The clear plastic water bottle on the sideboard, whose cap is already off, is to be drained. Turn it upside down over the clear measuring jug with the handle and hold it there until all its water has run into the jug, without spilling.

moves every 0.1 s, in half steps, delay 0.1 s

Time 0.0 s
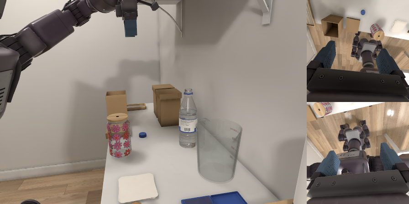C516 R455464342500600500516500401094e453445259 L479491442500600500517500401094e413460496

hold
L499506496500500497500
L498514491500502494500
L494528484501504486500
L494544474503506476500
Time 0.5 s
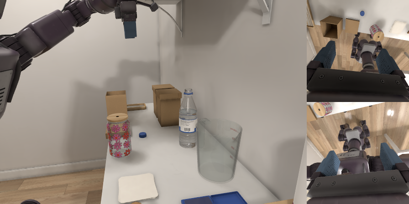C516 R455464342500600500516500401094e453445259 L479493441503600500516500401094e413460496

L499562467504510465500
L508578467506512458500
L521586469505516454500e495520512
L536588475504522452500
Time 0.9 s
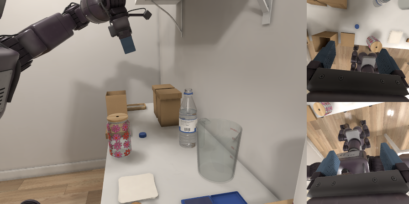C516 R455464342500600500516500401094e453445259 L479507434529596503508501400094e410464499

L551586480503526453500
L565586487501528455500
L578584490498530454500
L584584492495532457500
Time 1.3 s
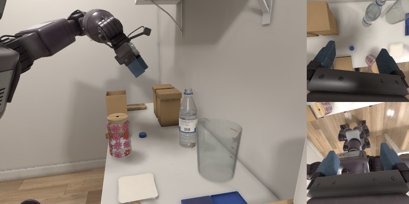C516 R455464342500600500516500401094e453445259 L491526430560580496489503401094e413471501

L588584489492534462500e537552500
L583580487490536467500
L568572482488532473500
L550560481488526479500
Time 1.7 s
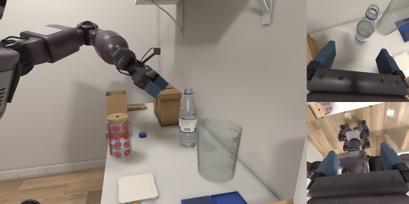C516 R455464342500600500516500401094e453445259 L508543427574562474465503406094e421482502

L533542483490520485500
L521528488492512491500
L510514494496506495500
hold
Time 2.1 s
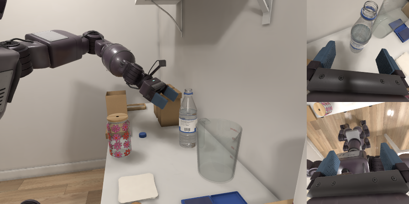C516 R455464342500600500516500401094e453445259 L514551424575552460454500411094e425493501

hold
L502502499
L507506496500502500500e504512499
L512510492500506500500e509518498
L521520488500510500500e518524493
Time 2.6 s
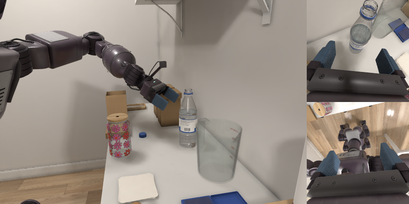C516 R455464342500600500516500401094e453445259 L515552423575552459452500412094e426495501

L529528478500512500500e527530485
L538534473500512500500e534540479
L539538472500508500500e536546477
L536540475500504500500e535542476
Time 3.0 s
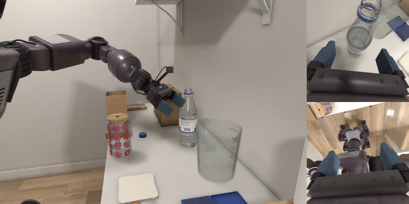C516 R455464342500600500516500401094e453444259 L521557419572552453445500416094e431501498

L535532476e532532476
L529520481e526522481
L520516486500500500497
L514512491
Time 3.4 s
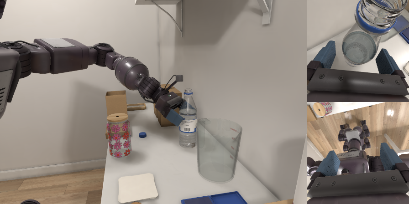C516 R455464342500600500516500401094e453445259 L528564414571552452444500417094e438509493

L509508495
L503502497500500500497
L500500500
L500500500500500500497
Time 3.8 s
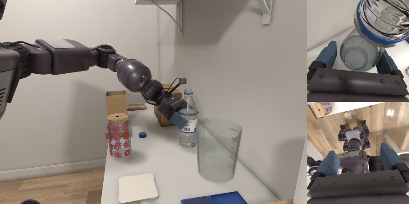C516 R455464342500600500516500401094e453445259 L530566413570552452444500417089e440510492

hold
L500500500500500500497
hold
L498500501500500500497
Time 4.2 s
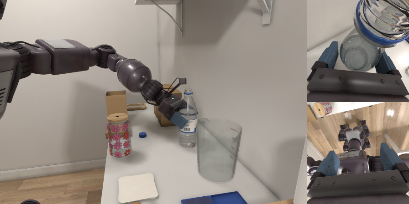C516 R455464342500600500516500401094e453445259 L530566412570552452444500417083e440510492

hold
L500500500500500500497
hold
L500500500500500500497
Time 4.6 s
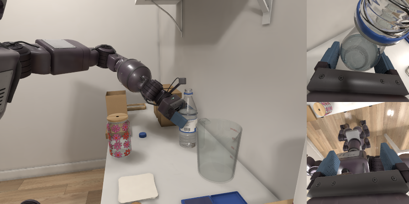C516 R455464342500600500516500401094e453445259 L530566413570552452444500417077e440510492

L500500500
L500500500500500500497
hold
L500500500500500500497
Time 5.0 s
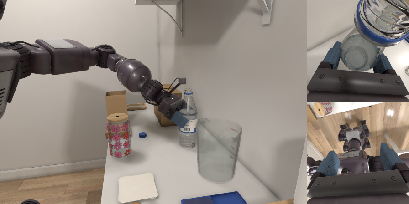C516 R455464342500600500516500401094e453445259 L530566413570552452444500417071e440510492

hold
L500500500500500500497
hold
L500500500500500500497
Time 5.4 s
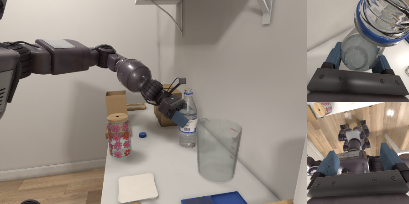C516 R455464342500600500516500401094e453445259 L530566413570552452444500417065e440510492

hold
L500500500500500500497
hold
L500500500500500500497
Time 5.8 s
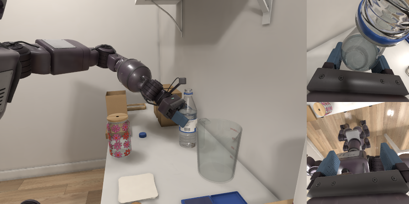C516 R455464342500600500516500401094e453445259 L530566413570552452444500417062e440510492

L500500500500500500497
L500500500500500500497
L500494500
L500486500500500500497
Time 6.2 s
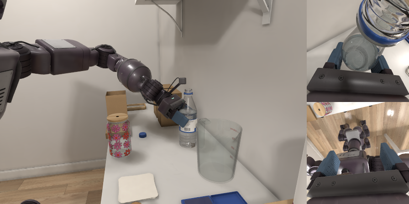C516 R455464342500600500516500401094e453445259 L530566413570552452444500417060e440510492

L497468500
L495452497498500501500
L487434485495504504497
L481428469488510508500
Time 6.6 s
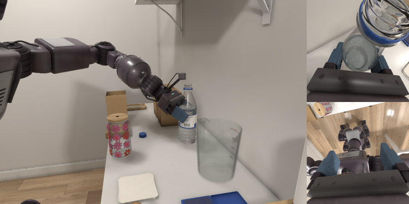C516 R455464342500600500516500401094e453445259 L529561413570552452444499417059e440505492

L474438441479514515500
L469456416471518525500
L470466402468514527500
L476464400466508528500
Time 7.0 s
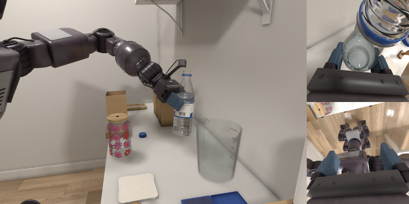C516 R455464343500600500516500401094e453445259 L524548401559552438437481425059e443489487

L474466401465506530500
L480460402465504530500e535442426
L481470401467504533500e536456422
L487478401469506531500e538468418
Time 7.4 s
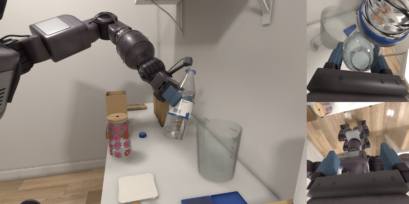C516 R455464342500600500516500401094e453445259 L519541380545545423442450436059e451476473

L495502405472510529500e543490414
L503522414475514523500e546510414
L504530431481514518500
L506528448486512514500
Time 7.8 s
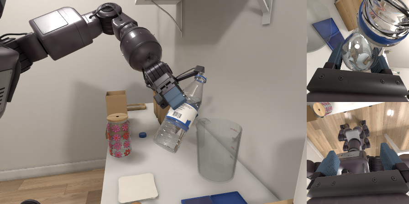C516 R455465342500600500516500401094e453445259 L518541359530536412451427453059e460473455

L504516468491508511500
L502510480495504507500
L501504492497502503500
hold
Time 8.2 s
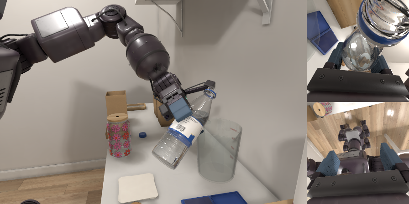C516 R455464342500600500516500401094e453445259 L519545351522532408454420462060e464477446

hold
hold
hold
L500498500
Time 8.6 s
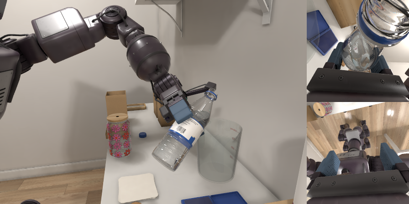C516 R455464342500600500516500401094e453445259 L519546351521531407454419462060e465477445

L500500500497500503500
L499500498495500504500
L497498497494500508500
L495496494490498513500
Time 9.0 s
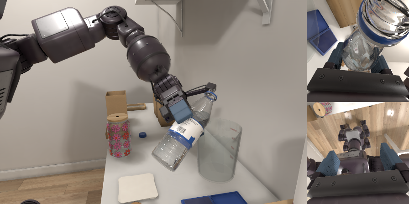C516 R455465342500600500516500401094e453445259 L519546351521530407456418463060e465478445

L494498492484498519500
L492498491478498524500
L494496492475498526500
L494492492475498529500
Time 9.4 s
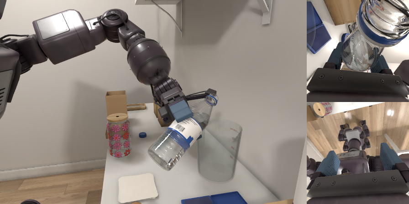C516 R455464342500600500516500401094e453445259 L518546349519523404467410472060e466481446

L495488494475498529500
L496486493475498529500
L499484496475496529500e503518503
L500482497475496529500
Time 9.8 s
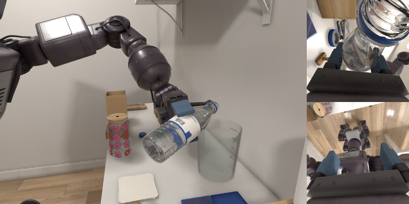C516 R455464342500600500516500401094e453445259 L517544347517509402488401489060e466487447

L502476499474498528500
L506476500474498528500
L510476505474498528500
L510474505474498528500
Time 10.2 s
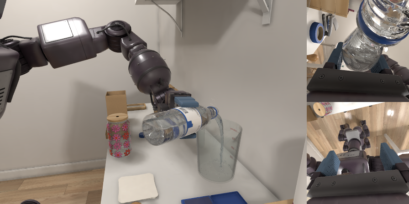C516 R455464342500600500516500401094e453445259 L518539347519494402509401508060e467490448

L511472507472498529500
L513472510475498529500e500512506
L514476514475498529500e500510506
L516472516474500528500
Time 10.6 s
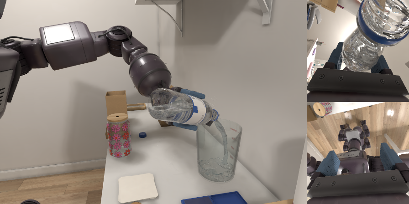C516 R455464342500600500516500401094e453445259 L520534349523480405530408527059e467494450

L517476517474500528500
L521476519474500528500
L521478519474502528500
L522476520474502528500
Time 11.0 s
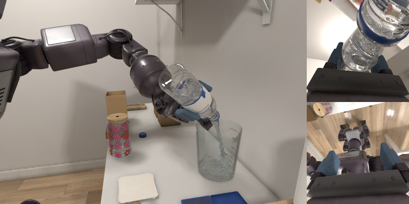C516 R455465342500600500516500401094e453445259 L524529352529467410547423543059e466497452

L525478523475500529500
L526478525475500529500
L528482526474500528500e498506507
L529484528475500526500
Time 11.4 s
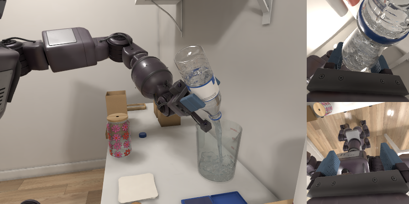C516 R455464342500600500516500401094e453445259 L529524357537458417562445556059e466500455

L530484527476502528500
L532486528475502529500
L530488527474500528500
L530494527477500525500
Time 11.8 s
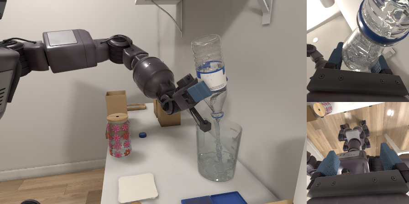C516 R455464342500600500516500401094e453445259 L536521363546451425572470563059e465502456

L526494525480500522500
L522496520483500520500
L514498514489500515500
L509500508494500508500
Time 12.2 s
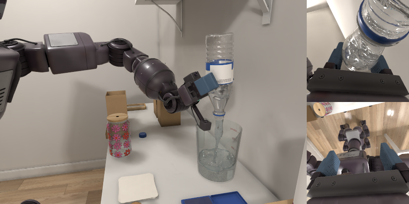C516 R455464342500600500516500401094e453445259 L542520368554449433575493566059e465505457

L507500505495500504500
hold
L500498500
hold
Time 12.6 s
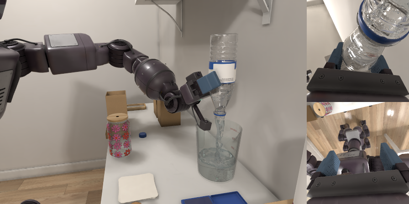C516 R455465342500600500516500401094e453445259 L543520370556449435575499566059e465506458

L500498500500500500497
L500500500
hold
hold
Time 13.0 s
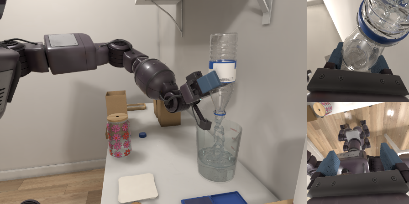C516 R455464342500600500516500401094e453445259 L543520370556449435575499566059e465506458

hold
hold
hold
hold
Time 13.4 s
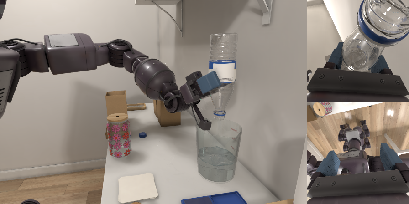C516 R455464342500600500516500401094e453445259 L543520370556449435575499566059e465506458

hold
hold
hold
hold
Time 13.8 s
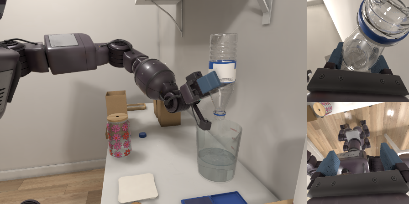C516 R455464342500600500516500401094e453445259 L543520370556449435575499566059e465506458

hold
hold
hold
hold
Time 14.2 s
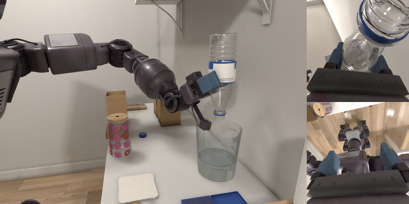C516 R455464342500600500516500401094e453445259 L543520370556449435575499566059e465506458

hold
hold
hold
hold
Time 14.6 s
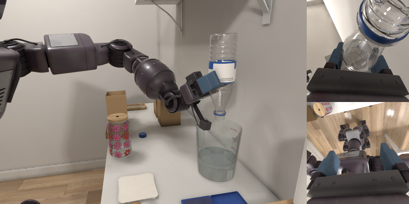C516 R455464342500600500516500401094e453445259 L543520370556449435575499566059e465506458

hold
L499500498502500499500
L495500497505500496500
L489500491506500492500e502488496
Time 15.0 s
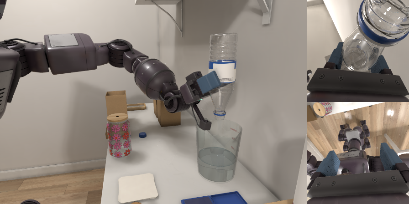C516 R455464342500600500516500401094e453445259 L543520369556449435575498566059e465506458

L481500484514500483500
L472504474522500476500
L462510467530498467500
L454514461535498460500
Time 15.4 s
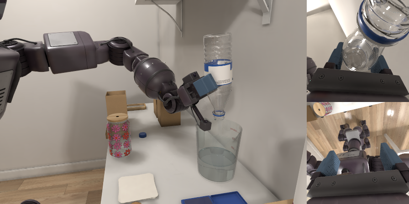C516 R455464342500600500516500401094e453445259 L539520366551450430574483565059e465504457

L453520456539500456500
L453526456541500455500e504476483
L455528459541498455500e504474481
L461530463541498455500e503476482
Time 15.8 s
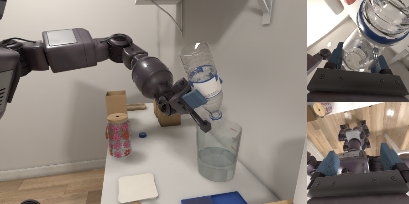C516 R455464342500600500516500401094e453445259 L529524357537458417562445556059e466500454

L466536466541500455500e504478483
L470540470541500455500e504478483
L474540475541500455500
L476536481541502455500
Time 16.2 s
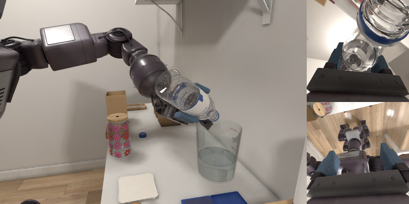C516 R455465342500600500516500401094e453445259 L522532350526474407537414535059e467495451

L480536488542504454500
L485534494541504455500
L490520501541504455500e495454488
L491502505541504455500
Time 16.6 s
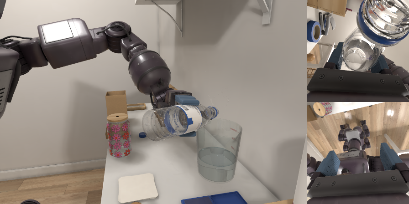C516 R455464342500600500516500401094e453445259 L517540347518496402505400506059e467490448

L491480521541502455500
L492474541539498456500
L494468573540488458500
L493472597540482458500e442444583
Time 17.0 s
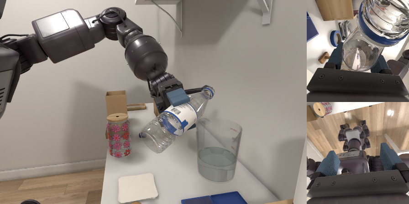C516 R455464342500600500516500401094e453445259 L515537352520518404472407476059e463477450

L499494608540484458500e446466579
L509526607542490460500e459494569
L522550607545496460500e469520566
L528552607545498460500e470538567
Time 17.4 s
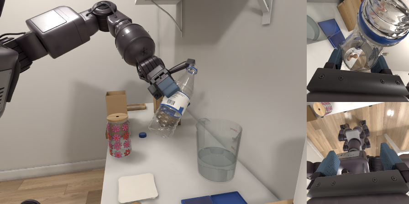C516 R455464342500600500516500401094e453445259 L515536373539537416451431447059e452470467

L526542599540496464500
L524532587537494466500
L526532583535492470500
L533532585535488473500
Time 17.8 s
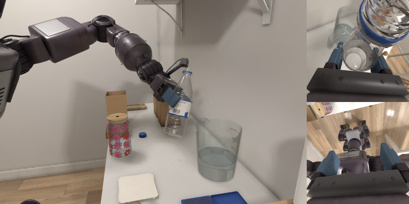C516 R455464342500600500516500401094e453444259 L521545394553548430438465430059e445483483

L535526578531486474500
L526534559524486479500
L521548540520490486500
L517556520510494494500
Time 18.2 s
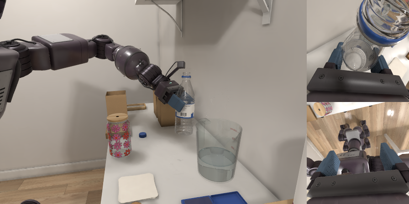C516 R455464342500600500516500401094e453444259 L527552410567552447441494419059e438501493

L511550507503496497500
L503538500
L502528499500500497500
L502520499
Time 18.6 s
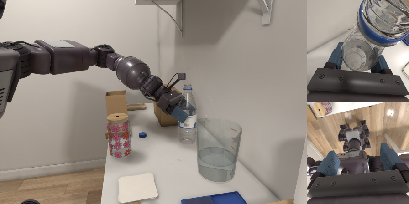C516 R455464342500600500516500401094e453445259 L529563413570552452444500417059e439510493

L502516499
hold
hold
hold
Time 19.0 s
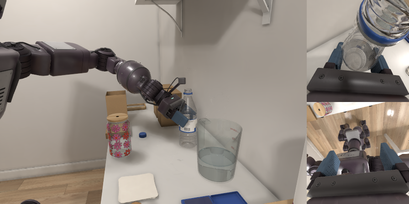C516 R455464342500600500516500401094e453445259 L530566413571552452443500418059e439514493

hold
L500502500501500502535
hold
L500500500500500500500
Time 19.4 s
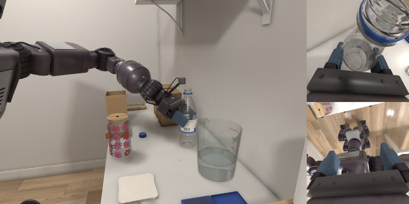C516 R455464342500600500516500401094e453445259 L530566413571552452443500418059e439513493

hold
hold
hold
L498498501
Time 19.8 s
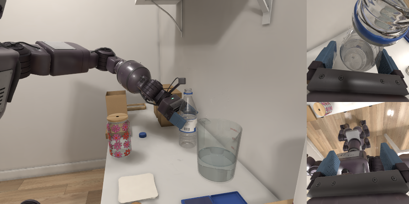C516 R455465342500600500516500401094e453445259 L530566413571552452443500418094e439513493

L495498504
L489496509500500503500
L480490514
L471480519
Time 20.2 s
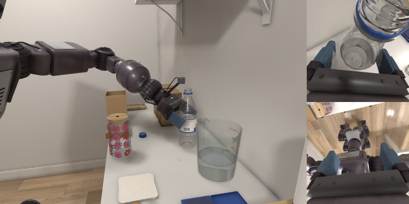C516 R455464342500600500516500401094e453445259 L528566414570553452443500418094e438512493

L461470525499500498500
L456462532e455466533
L455454533497500497500e450460534
L455450530499500496500
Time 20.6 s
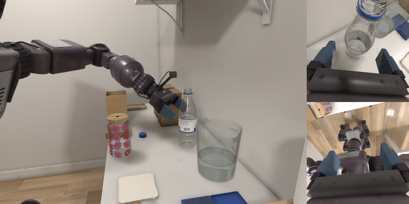C516 R455464342500600500516500401094e453445259 L521560419570552452444500417094e431507499

L459456526499500496500
L468464521497500497500
L479478515497500497500
L486488509
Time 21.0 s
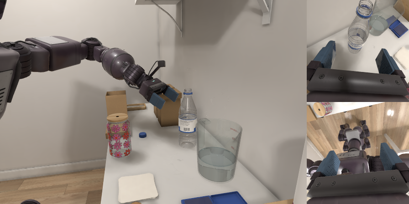C516 R455464342500600500516500401094e453445259 L512550425572549451444500417094e420500505

L494496505
hold
hold
hold
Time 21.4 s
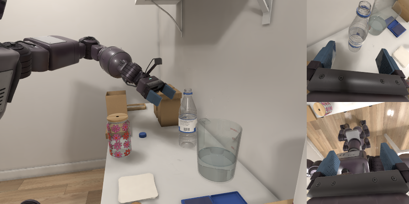C516 R455464342500600500516500401094e453445259 L510549426572548451444500417094e418500506

hold
hold
hold
hold
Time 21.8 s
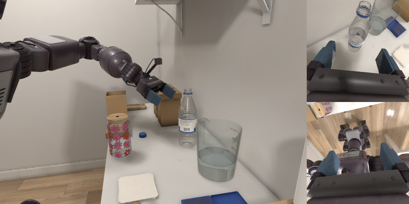C516 R455464342500600500516500401094e453445259 L510549426572548451444500417094e418500506

hold
hold
hold
hold
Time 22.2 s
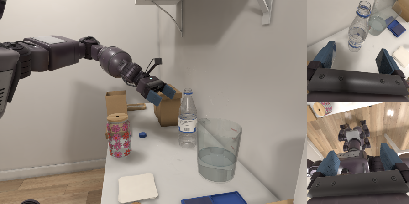C516 R455464342500600500516500401094e453445259 L511549426572548451444500417094e418500506

hold
hold
hold
hold
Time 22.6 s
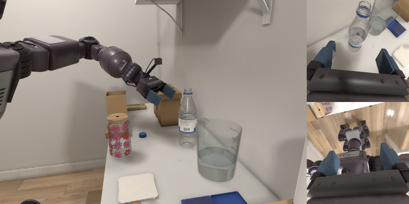C516 R455464342500600500516500401094e453445259 L510549426572548451444500417094e418500506

hold
hold
hold
hold
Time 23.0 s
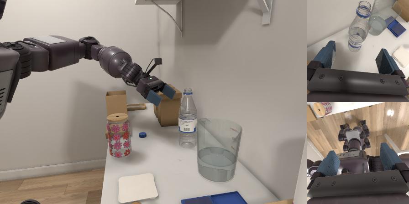C516 R455464342500600500516500401094e453445259 L510549426572548451444500417094e418500506

done
